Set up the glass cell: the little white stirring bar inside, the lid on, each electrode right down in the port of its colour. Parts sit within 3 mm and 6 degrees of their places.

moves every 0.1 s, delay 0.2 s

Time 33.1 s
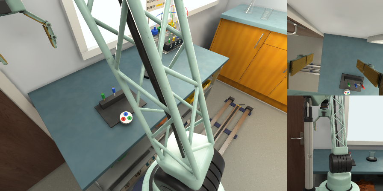C546 R382577385500600500572500570176e472452320

hold
B500503497
B500510489
B500521478
B499533466
B498543456
B497552447
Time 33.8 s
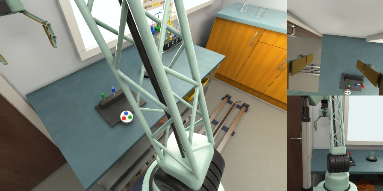C546 R382577385500600500572500570176e472452320

B494558441
B491563435
B488566432
B484566431
B481565432
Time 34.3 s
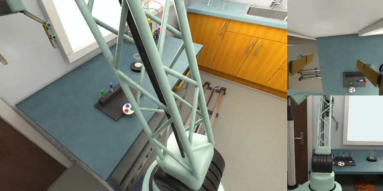C546 R382577385500600499572501570176e472452322

B479560435
B477555439
B478548445
B480540453
B483530463
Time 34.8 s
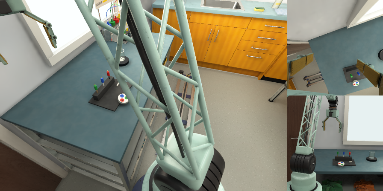C546 R382577385500600499572501569176e471452322

B487521474
B492511486
hold
hold
hold
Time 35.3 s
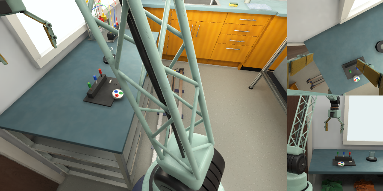C546 R382577385500600500572500570176e472452321

hold
hold
hold
R506500503500500500460
R515501506500499500460
R529503511500496500460
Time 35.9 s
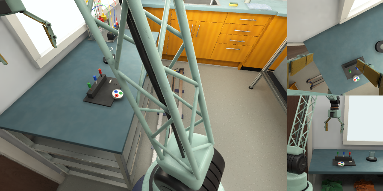C546 R382577385500600500572500570176e472452320

R539505515500492500460
R546505518500490500460
R549507520500489500460
R550509520500488499460
R550511520501488499460
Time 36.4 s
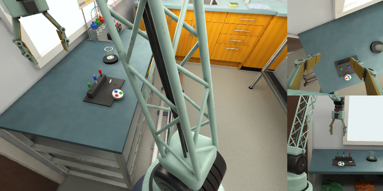C546 R400579393499600500563501578121e481449320

R549514519501488498460
R550516518501488498461
R546522519501488498500
R545526518501488498500
R541532517501488498500
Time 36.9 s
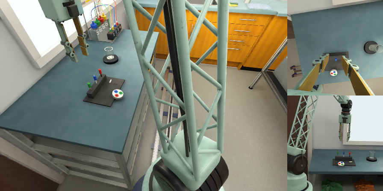C546 R426586403498600499544501590049e492446322

R537537515501488498500
R531542512501488498500
R525545510502488498500
R517544507502490499500
R511541504501492499500
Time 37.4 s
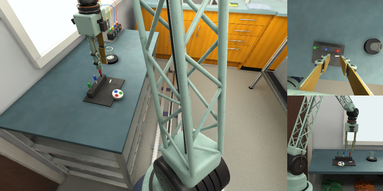C546 R445605411499600499523502597046e496448331

R506535502
R502528502
R501518500
R500511500
hold
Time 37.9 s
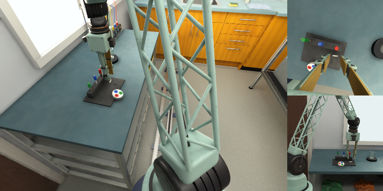C546 R450624413500600499513501599046e492454343

R500501501501499500500
hold
hold
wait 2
R499508499
R498516499
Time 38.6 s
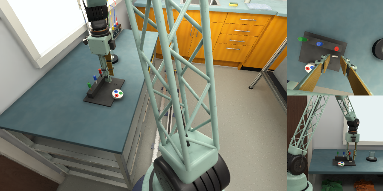C546 R450626413500600500512500599046e491455344

R498518500
R499513500
R500507500
R500504500
hold
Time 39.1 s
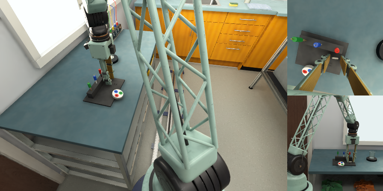C546 R449632413500600500513500599046e488457347

hold
R500501500
R500502500500500500490
R500502500500500500490
R500502500500500500490
R500501500500500500486
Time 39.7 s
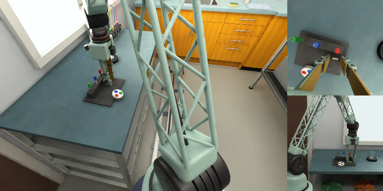C546 R449633413500600500512500599041e488457348

hold
hold
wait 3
R500501500500501500490
hold
R500501500500500500500
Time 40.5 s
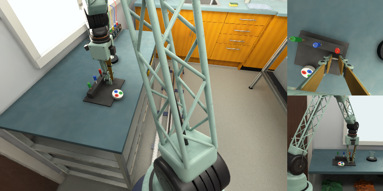C546 R449633413500600500512500599029e488457348

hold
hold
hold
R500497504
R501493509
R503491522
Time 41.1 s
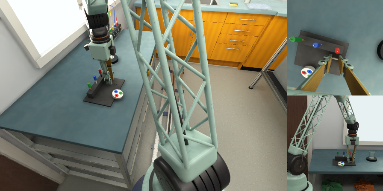C546 R449633413500600500513500599029e488457348

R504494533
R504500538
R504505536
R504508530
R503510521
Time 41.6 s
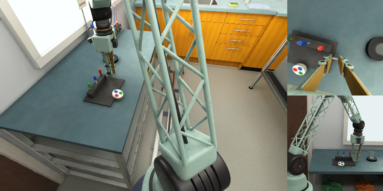C546 R451630427500600498513502599030e489460354

R502509512
R501507506
R500503501
R500502500501500500517
hold
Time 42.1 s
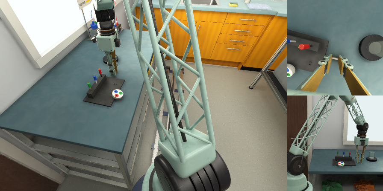C546 R452634435500600500513500599029e488465362

hold
hold
hold
hold
R499499500
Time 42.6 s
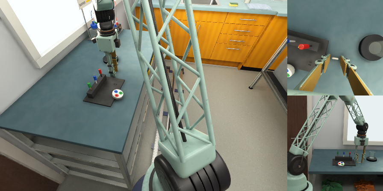C546 R452635435500600500513500599046e488465362

R499494500
R500488500
R500488500
R500493500500503500500
R500498500499517500500
R500499500499532500500
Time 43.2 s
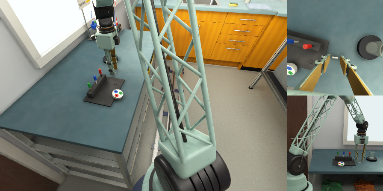C546 R452630435500600501515500599046e489463359

R500500500500539500500
R500501499500540500500
R500500500500541500500
R500500500500541500500
R500500500500540500500
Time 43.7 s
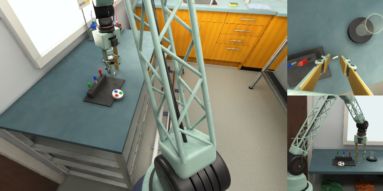C546 R452630435500600500568500573046e489463359

R500500500500540500500
R500500500500541500500
R500500500500541500500
R500500500500530500500
R500500500500514500500
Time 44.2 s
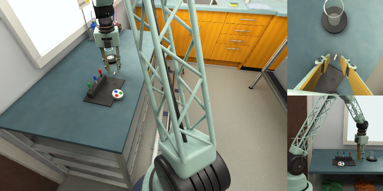C546 R452630435500600500600500499046e489463359

hold
hold
hold
hold
R499500500
R499500501
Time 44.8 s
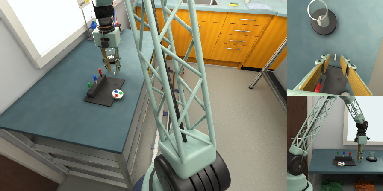C546 R452630435500600500599500487046e489463359

hold
hold
hold
R500503500500499500478
R501507500
R501511500
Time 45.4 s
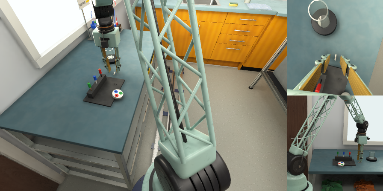C546 R452630435500600500599500487046e489463359

R501511500
R500507500
R500503500
R500501500
R500502500500500500476
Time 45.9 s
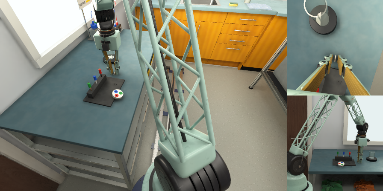C546 R452635435500600500599500488024e488465362

hold
hold
hold
hold
hold
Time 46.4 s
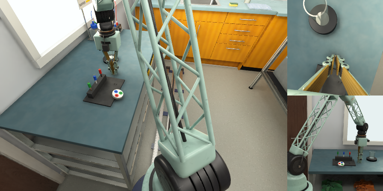C546 R452635435500600500599500488006e488465362

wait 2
R500494501
R500486501
R499472503
R498462507
R495458517
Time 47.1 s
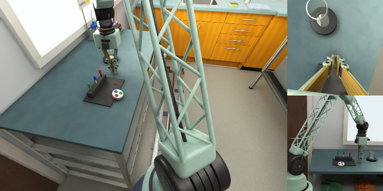C546 R452631436500600500599500488006e489464361

R491460528
R488466537
R487473542
R485480546
R485487547
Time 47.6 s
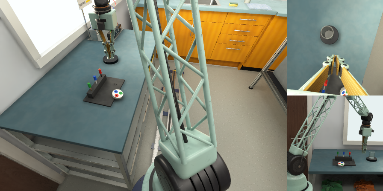C546 R448611448500600500599500488006e491462358

R486494544
R488500539
R490506531
R493510523
R496511513
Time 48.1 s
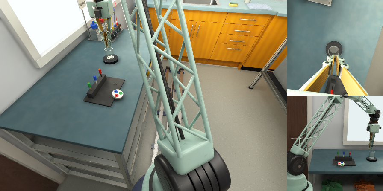C546 R441606470501600498599499488006e486473372

R499509505
hold
R500502500
hold
hold
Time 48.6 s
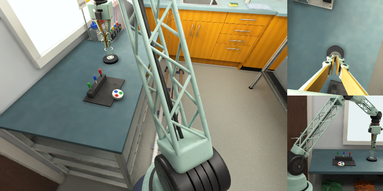C546 R439610475500600500599500488006e484477377

hold
R500503499
R501507499
R500510499
R500511500
R500510500
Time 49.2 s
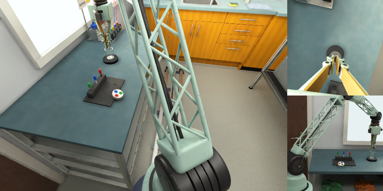C546 R440612475500600500599500488006e484478377

R500508500
R500505500
R500503500500500500510
R500501500500500500503
hold
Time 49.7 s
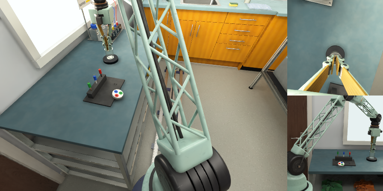C546 R439616475500600500599500488006e484479378

hold
hold
hold
hold
hold
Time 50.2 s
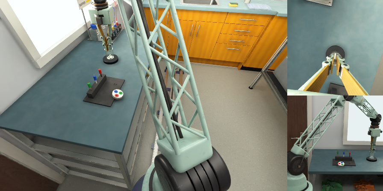C546 R439616475500600500599500488008e483479378

hold
hold
R500493500
R501484499
R502475494500499501500
R504471487500498501540
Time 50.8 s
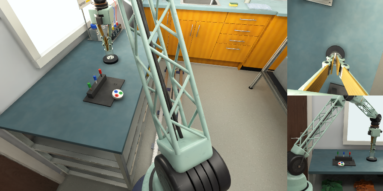C546 R439615474500600500599500488008e484479378

R509474472501494503540
R513482457501489504540
R517490448501488505540
R516495446501489505540
R516499446501490504540
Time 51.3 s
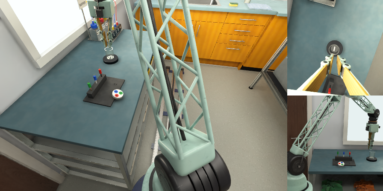C546 R443603464496600502600504497023e490467365

R516500446500490504533
R516503446500491503500
R517505446499491503500
R516507446499491503500
R517508448500491503500
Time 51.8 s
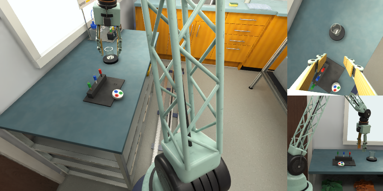C546 R452603435487599505598512516082e501451342

R516510447500491503500
R516512448500491503500
R516516449501491503500
R515518450501490503500
R514520455501490503500
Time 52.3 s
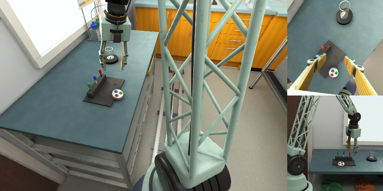C546 R460608407480598506593517532082e511443323

R511522463501492503500
R508522472500495502500
R506521482
R503516491498499499500
R501511497
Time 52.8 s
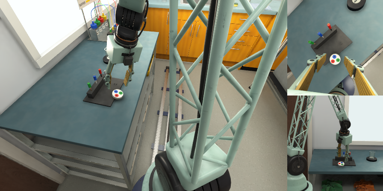C546 R467618385473596508586520546082e515441315

R500505499
hold
hold
hold
R498510501
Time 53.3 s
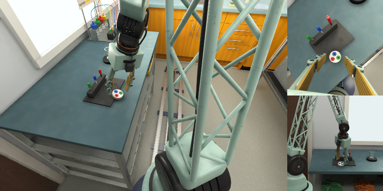C546 R468623383474596506586521547082e513442319

R495518501
R494519502
R496513500
R498508500
hold
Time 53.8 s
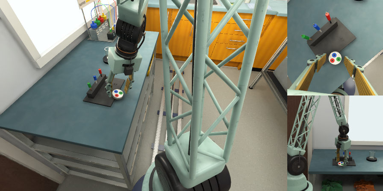C546 R466629383474596506586521546082e510444326

hold
R500500500
hold
R500500500500500500468
R500500500
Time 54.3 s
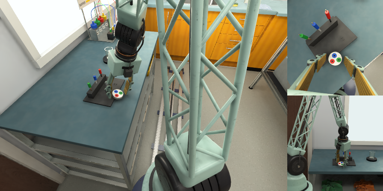C546 R466631383474596506586521546082e509445328

hold
hold
hold
hold
hold
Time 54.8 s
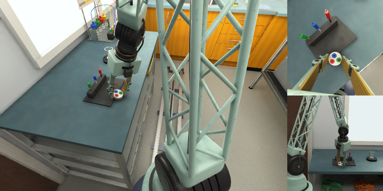C546 R466631383474596506586521546058e509445328

hold
R500494500
R499485501
R497473508500500499500
R495465518499500497500
R492464531499500496500
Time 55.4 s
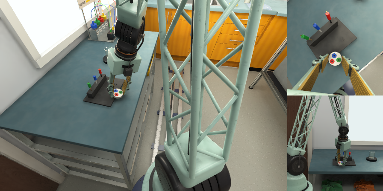C546 R466628384474596506586521546058e510444325

R489469541499500495500
R487476547499500495500
R485480549499500496500
R485483550500500497500
R485486551501500497500
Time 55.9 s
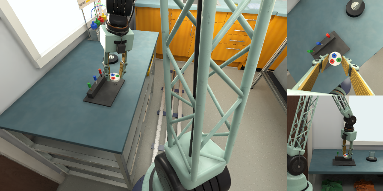C546 R461611402482598503587514546058e509444325

R485488552501500497500
R484490552501500497500
R484492552501501497500
R484494552501501497500
R485495553501500497500
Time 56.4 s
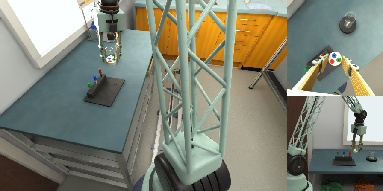C546 R454604426488599501588510546058e502450339

R485497553501500496500
R484500552501500496500
R484502551502500496500
R486505547502500497500
R488507542502500497500
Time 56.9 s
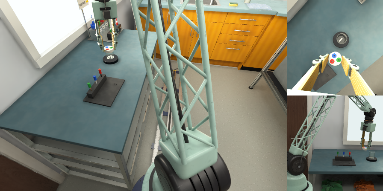C546 R445601456496600499589504546058e491465363

R491510533
R493511524
R496509514
R498507506
R499505501
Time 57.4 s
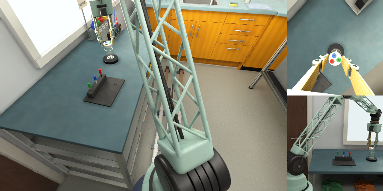C546 R440605473501600499589500546058e485475375

hold
hold
hold
R500501500
R500504500
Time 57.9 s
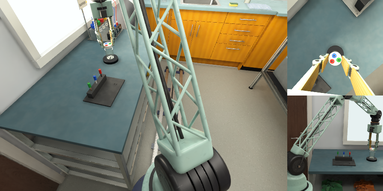C546 R439607475500600501589500546058e485476376

R500506500
R500506500
R500505500
R500505501
R500505501
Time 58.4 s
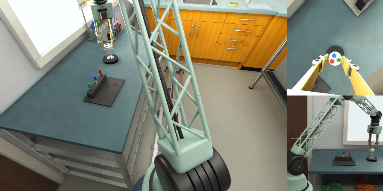C546 R439609475500600500589500546058e484477376

R500505500
R500506500
hold
hold
R500501500500500500512
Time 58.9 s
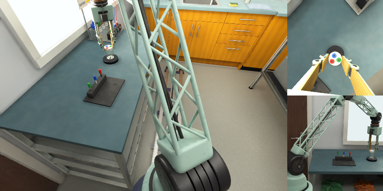C546 R439612475500600500589500546058e484477377

hold
hold
hold
R500499500
R500493500
R500485498
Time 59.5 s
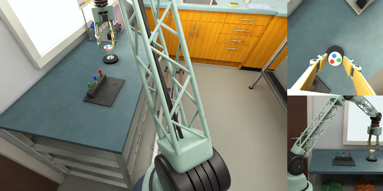C546 R439612475500600500589500546070e484478377

R499477492
R499474484500499500462
R499477468499498499500
R499482455499497499500
R498487448500497500500
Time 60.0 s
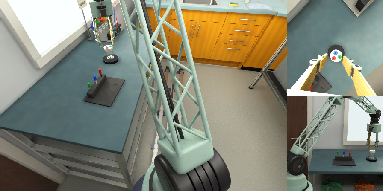C546 R439604471499600501589500546068e486473372

R498491447499497500500
R498495446
R498499446498498499500
R498501446498497500500
R498504448498497500500
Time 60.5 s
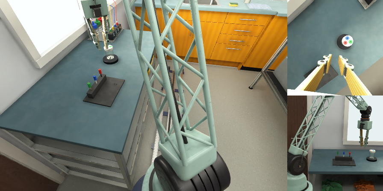C546 R438598443500600502586499551032e490457348

R499507453498498500500
R499510460497498500500
R499513471
R499514480498499499500
R499512489
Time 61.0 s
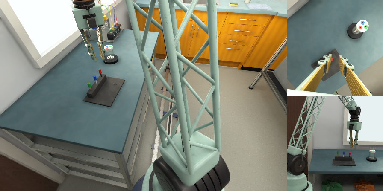C546 R438600420499600502584499554032e492451336

R500509495
hold
hold
R500500500
hold
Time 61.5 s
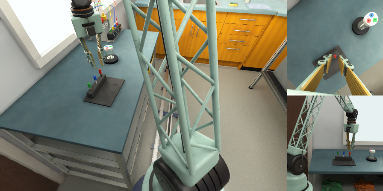C546 R438606414500600501584499555032e491451335

R500504500
R500515501
R500526501
R499524501
R500515499500500501500
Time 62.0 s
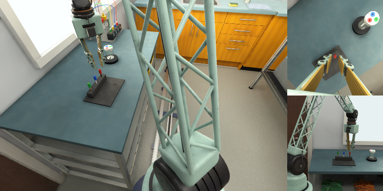C546 R437608414500600500584499555032e490452337

R500507499
R500503500
hold
R500500500500500500475
hold
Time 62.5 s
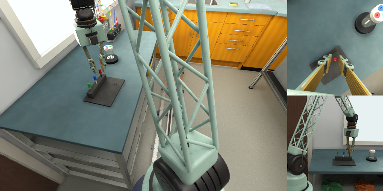C546 R437616414500600500584500555032e488454340

hold
hold
hold
hold
hold
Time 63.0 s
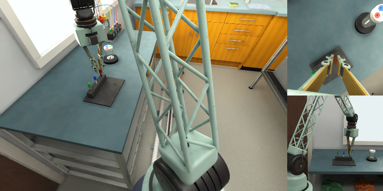C546 R437616414500600500584500555013e487454340

hold
R500494500
R500485500
R501470500
R500459501
R500452505
R500452511499499499500
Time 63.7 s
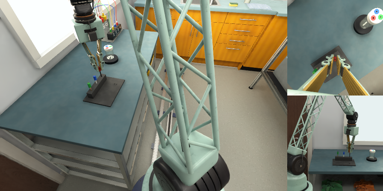C546 R437610414500600500584500555012e490452337

R501457523499498499500
R501465536499497499500
R500474546499497500500
R500481550500498500500
R501486552501498500500
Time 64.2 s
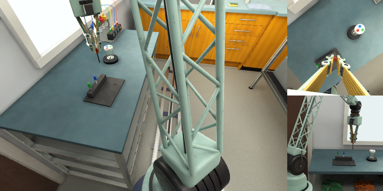C546 R438586423500600500582500557012e494450334

R501490553502498499500
R501495554502497499500
R501498553
R501504549501498500500
R501508542502497501500
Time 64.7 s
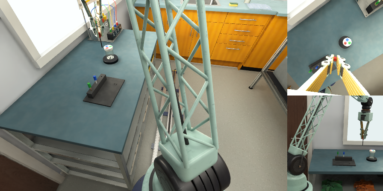C546 R438578450500600499579501561012e491458351

R501512533
R500513523
R499513513
R500510506
hold
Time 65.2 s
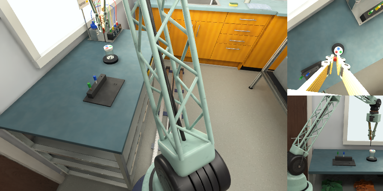C546 R438582470500600499577501563012e487469368

R500502500
hold
R500501500
hold
hold
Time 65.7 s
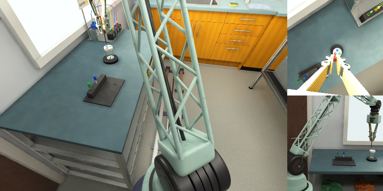C546 R438584471500600500577500563012e487469367

R500507500
R500514500
R500517500
R500514500
R500509500
R500507500
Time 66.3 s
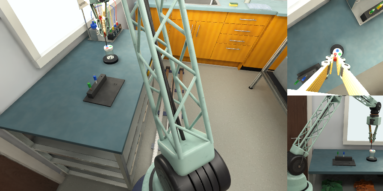C546 R438589471500600500577500563012e487470369

R500505499
R500504500
R500502500
hold
hold
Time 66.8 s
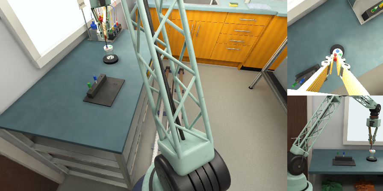C546 R438593471500600500577500563012e486471369

R500500500
R500502500
R500512500
R500523500
R500530500
R500528500
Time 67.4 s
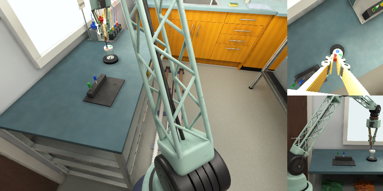C546 R438596471500600500577500563012e486471370

R500521500
R500513500501500500510
hold
R500502500
hold
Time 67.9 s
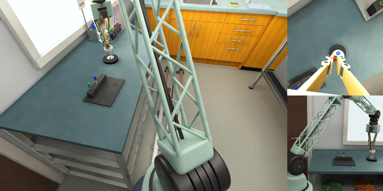C546 R438607471500600500577500563015e484474373

R500501500
hold
hold
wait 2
R500492500
R500484500
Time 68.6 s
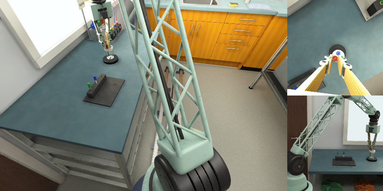C546 R438608471500600501577500563023e484474373

R500474499
R500471496500500500509
R499474483500499500500
R497481467499497500500
R495488453499497500500
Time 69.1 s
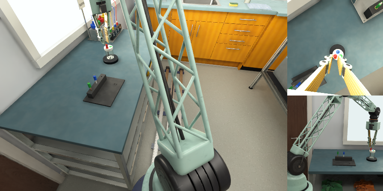C546 R438598470500600501577500563023e486471370

R495494447499497499500
R496498444499497499500
R495501443499497500500
R496503442498497500500
R495505443498497500500
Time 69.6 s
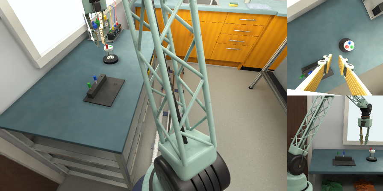C546 R436593447500600502574499567032e489459351

R495509445497497500500
R496510445497497500500
R496513450498497499500
R496515455498497499500
R497516467
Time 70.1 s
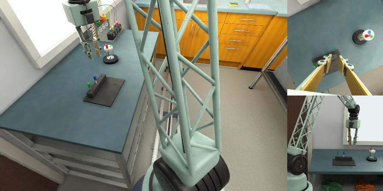C546 R434596417499600502570499571032e492450333

R498516477497499500500
R499514487
R499510494498499501500
R500505498
hold
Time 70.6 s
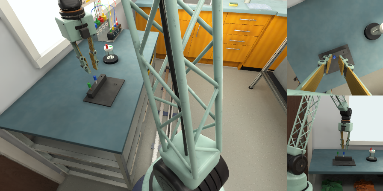C546 R433604401501600501568499573032e491448327

hold
hold
R500514500
R500527500
R500528500
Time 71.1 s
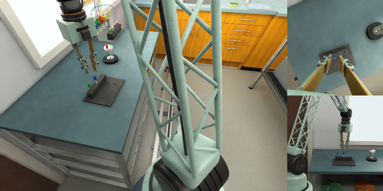C546 R433605400500600500568500574032e491448327

R501516499
R500507500
R499504500
hold
hold
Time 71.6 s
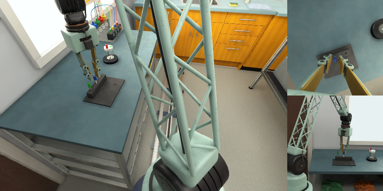C546 R433616400500600500568500574032e487451332

R500500500500500500476
hold
hold
hold
hold
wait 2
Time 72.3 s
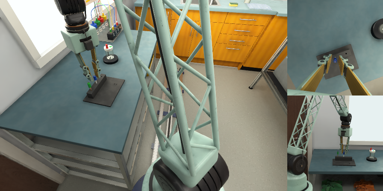C546 R433616400500600500568500574031e487451332

hold
hold
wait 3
R500493500
R500483500
R501466500
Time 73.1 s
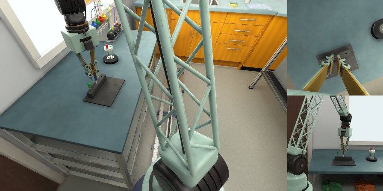C546 R433616400500600500568500574012e487451332

R500455502
R501449508
R500453518499499499500
R501461532499498499500
R501470545499497499500
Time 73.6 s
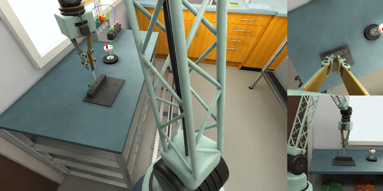C546 R433598402499600501567500574012e494447324

R502478553500497499500
R502483556501497499500
R502487557502497500500
R502490558502497500500
R502493558502498500500
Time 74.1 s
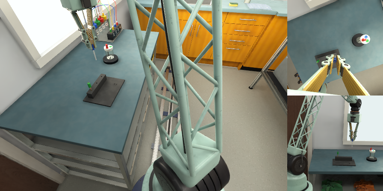C546 R433581424500600498564501577012e493450334

R502495558502498500500
R503499559502497500500
R502502558502497500500
R502505555502498500500
R502508548502498500500
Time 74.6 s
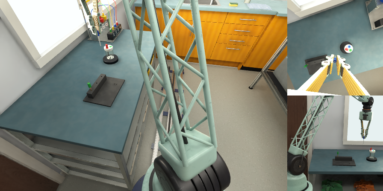C546 R434577454500600498560502580012e488461355

R502511539502498500500
R501514528
R500512517
R501510508
R501505503
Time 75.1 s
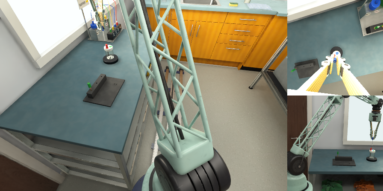C546 R435582477500600498557502582012e484475374

R500503501
hold
hold
hold
R501509499
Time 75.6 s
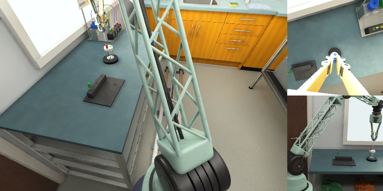C546 R435583478500600500557500582012e484475374

R501517498
R501519499
R500514500
R500510500501500500500
R500507500
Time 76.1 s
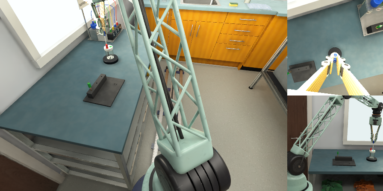C546 R435590478500600499557501582012e484476375

R500505500
R500504500
R500503500
hold
hold
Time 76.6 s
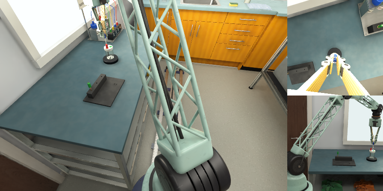C546 R435593478500600500557500582012e484476375

R500512500
R500524500
R500532500
R500527500
R500520500
R500513500500500500510
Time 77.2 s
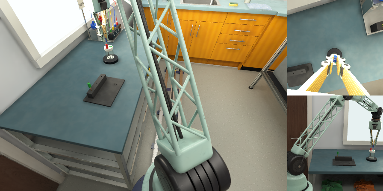C546 R435601478500600499557500582012e483478377

R500506500
R500503500
hold
hold
hold
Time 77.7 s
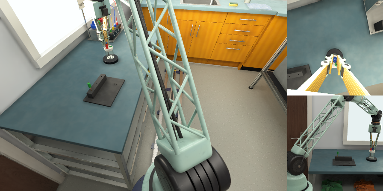C546 R435608478500600500557500582022e482480379

hold
hold
R500492500
R500484500
R500475500
R500473498500500500509
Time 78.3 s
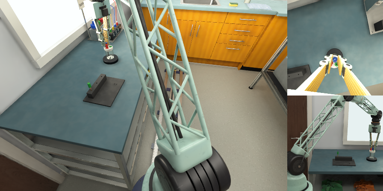C546 R435607478500600500557500582023e482479378

R499475485500498500500
R499481470500496500500
R498488456500494500500
R497492448500493500500
R497495443499493500500
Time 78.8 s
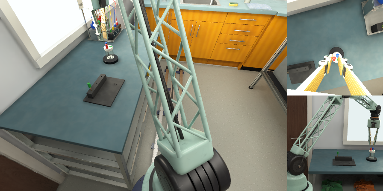C546 R435595472500600500555500584032e484473371

R498497443498494500500
R498500444498495499500
R497501443498495499500
R497502443498494500500
R498504444498494500500
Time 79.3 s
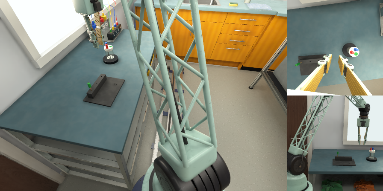C546 R434593443500600502545499589032e488458349

R498505444498495500500
R497506444497495500500
R498508445497494500500
R497510446497493499500
R497511450498494499500
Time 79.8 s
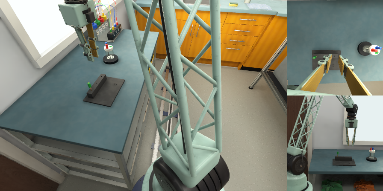C546 R433595413500600502535498593032e492449330

R498513455498495500500
R499514465498496500500
R499514476
R498513486
R499510494
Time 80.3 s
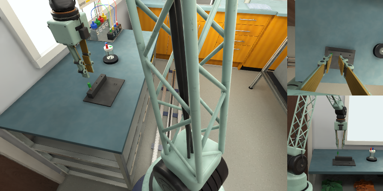C546 R432601388500600502526498597032e494445317

R500505499498500501500
hold
hold
R499500500
hold
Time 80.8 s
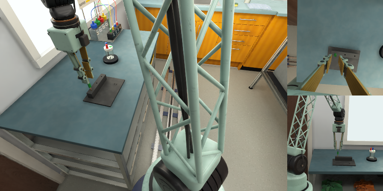C546 R432606384500600500525500597032e493445318

hold
R500514500
R499527500
R499528501
R500516500
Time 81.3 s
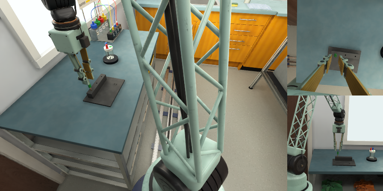C546 R431611384500600500525500597032e490447321

R500507500
hold
hold
R501500500500500500476
hold
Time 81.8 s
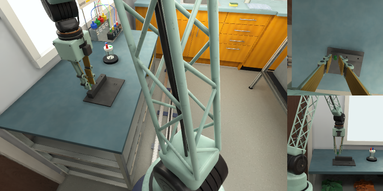C546 R431616385500600500525500597032e488448323

R500501500
hold
hold
hold
hold
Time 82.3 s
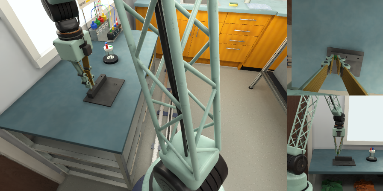C546 R431616385500600500525500597012e488448323

hold
R500492500
R500482500
R500466499
R500456501
R502452509500499499500
R503455520499497499500
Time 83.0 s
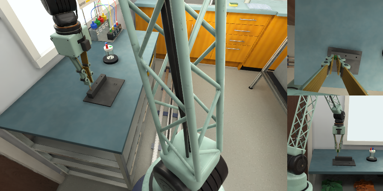C546 R431609384499600500525500597012e492446319

R504464534499495499500
R506473546499493499500
R508480554500493499500
R509484557501494499500
R508488558502494500500
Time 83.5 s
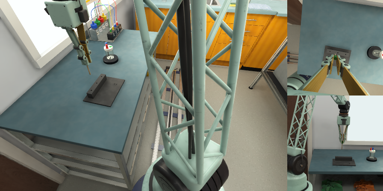C546 R433587397499600499518501598012e498444318

R508491558502494499500
R509493559502494499500
R509495558502494499500
R509497559502495500500
R509499559502495500500
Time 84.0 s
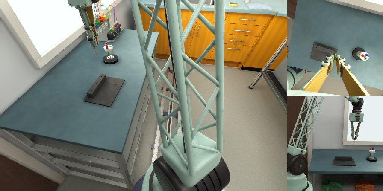C546 R437580427500600498507502600012e495450335

R509501559502494500500
R509503558502494500500
R508506555503494499500
R507508549503494500500
R506512540503496500500
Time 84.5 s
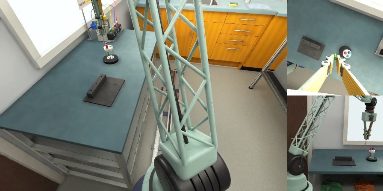C546 R442578457500600497497503600012e492461357

R505513530502498500500
R502512517
R501510508
hold
R500502501
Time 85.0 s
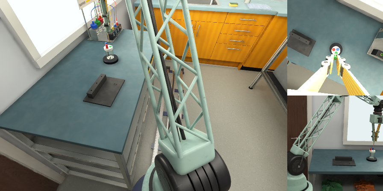C546 R444584476500600498491502600012e490471371

hold
hold
R500507501
R500513502
R500516501
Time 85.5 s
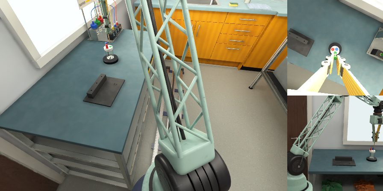C546 R444585476500600500491500600012e490471371

R500513500
R500510500
R500508500
R500505500
R500504500
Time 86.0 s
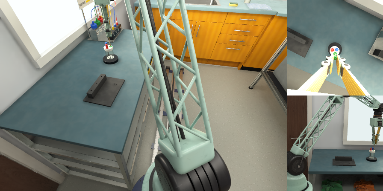C546 R444591477500600499491500600012e489473373

R500503500
hold
hold
R500512500
R500524500
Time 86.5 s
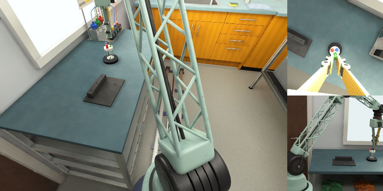C546 R444593477500600500491500600012e489473373

R500531501
R501527500
R501520500
R500513500501500501510
R500505500
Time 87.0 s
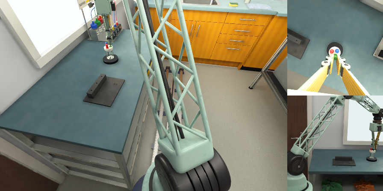C546 R445604477500600499491501600012e488476377

R500503500
hold
hold
hold
hold
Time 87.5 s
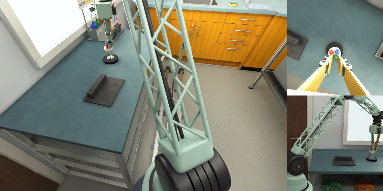C546 R445608477499600500491500600023e487476377

hold
R500493500
R500485500
R500472499
R500463500500500499540
R500458500500500499540
R500460500499500500540
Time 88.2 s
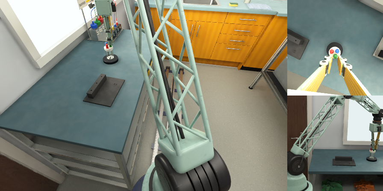C546 R445602476499600500491500600023e488474375

R500468500499500500540
R500476500499500500539
R500484500
R500490501
hold
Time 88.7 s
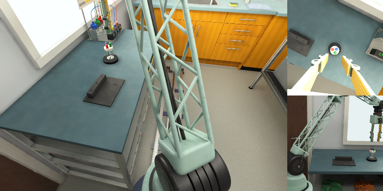C546 R445583476499600500491500600070e490471371

R500499500
hold
hold
hold
hold
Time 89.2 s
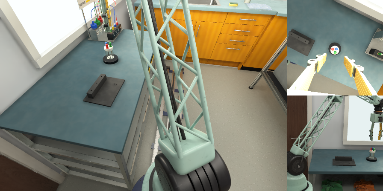C546 R445580477500600500491500600080e490471371

hold
hold
hold
hold
hold
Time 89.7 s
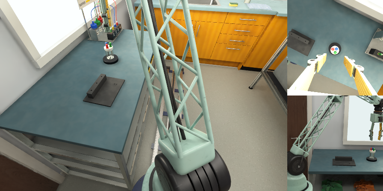C546 R445580477500600500491500600080e490471371

done
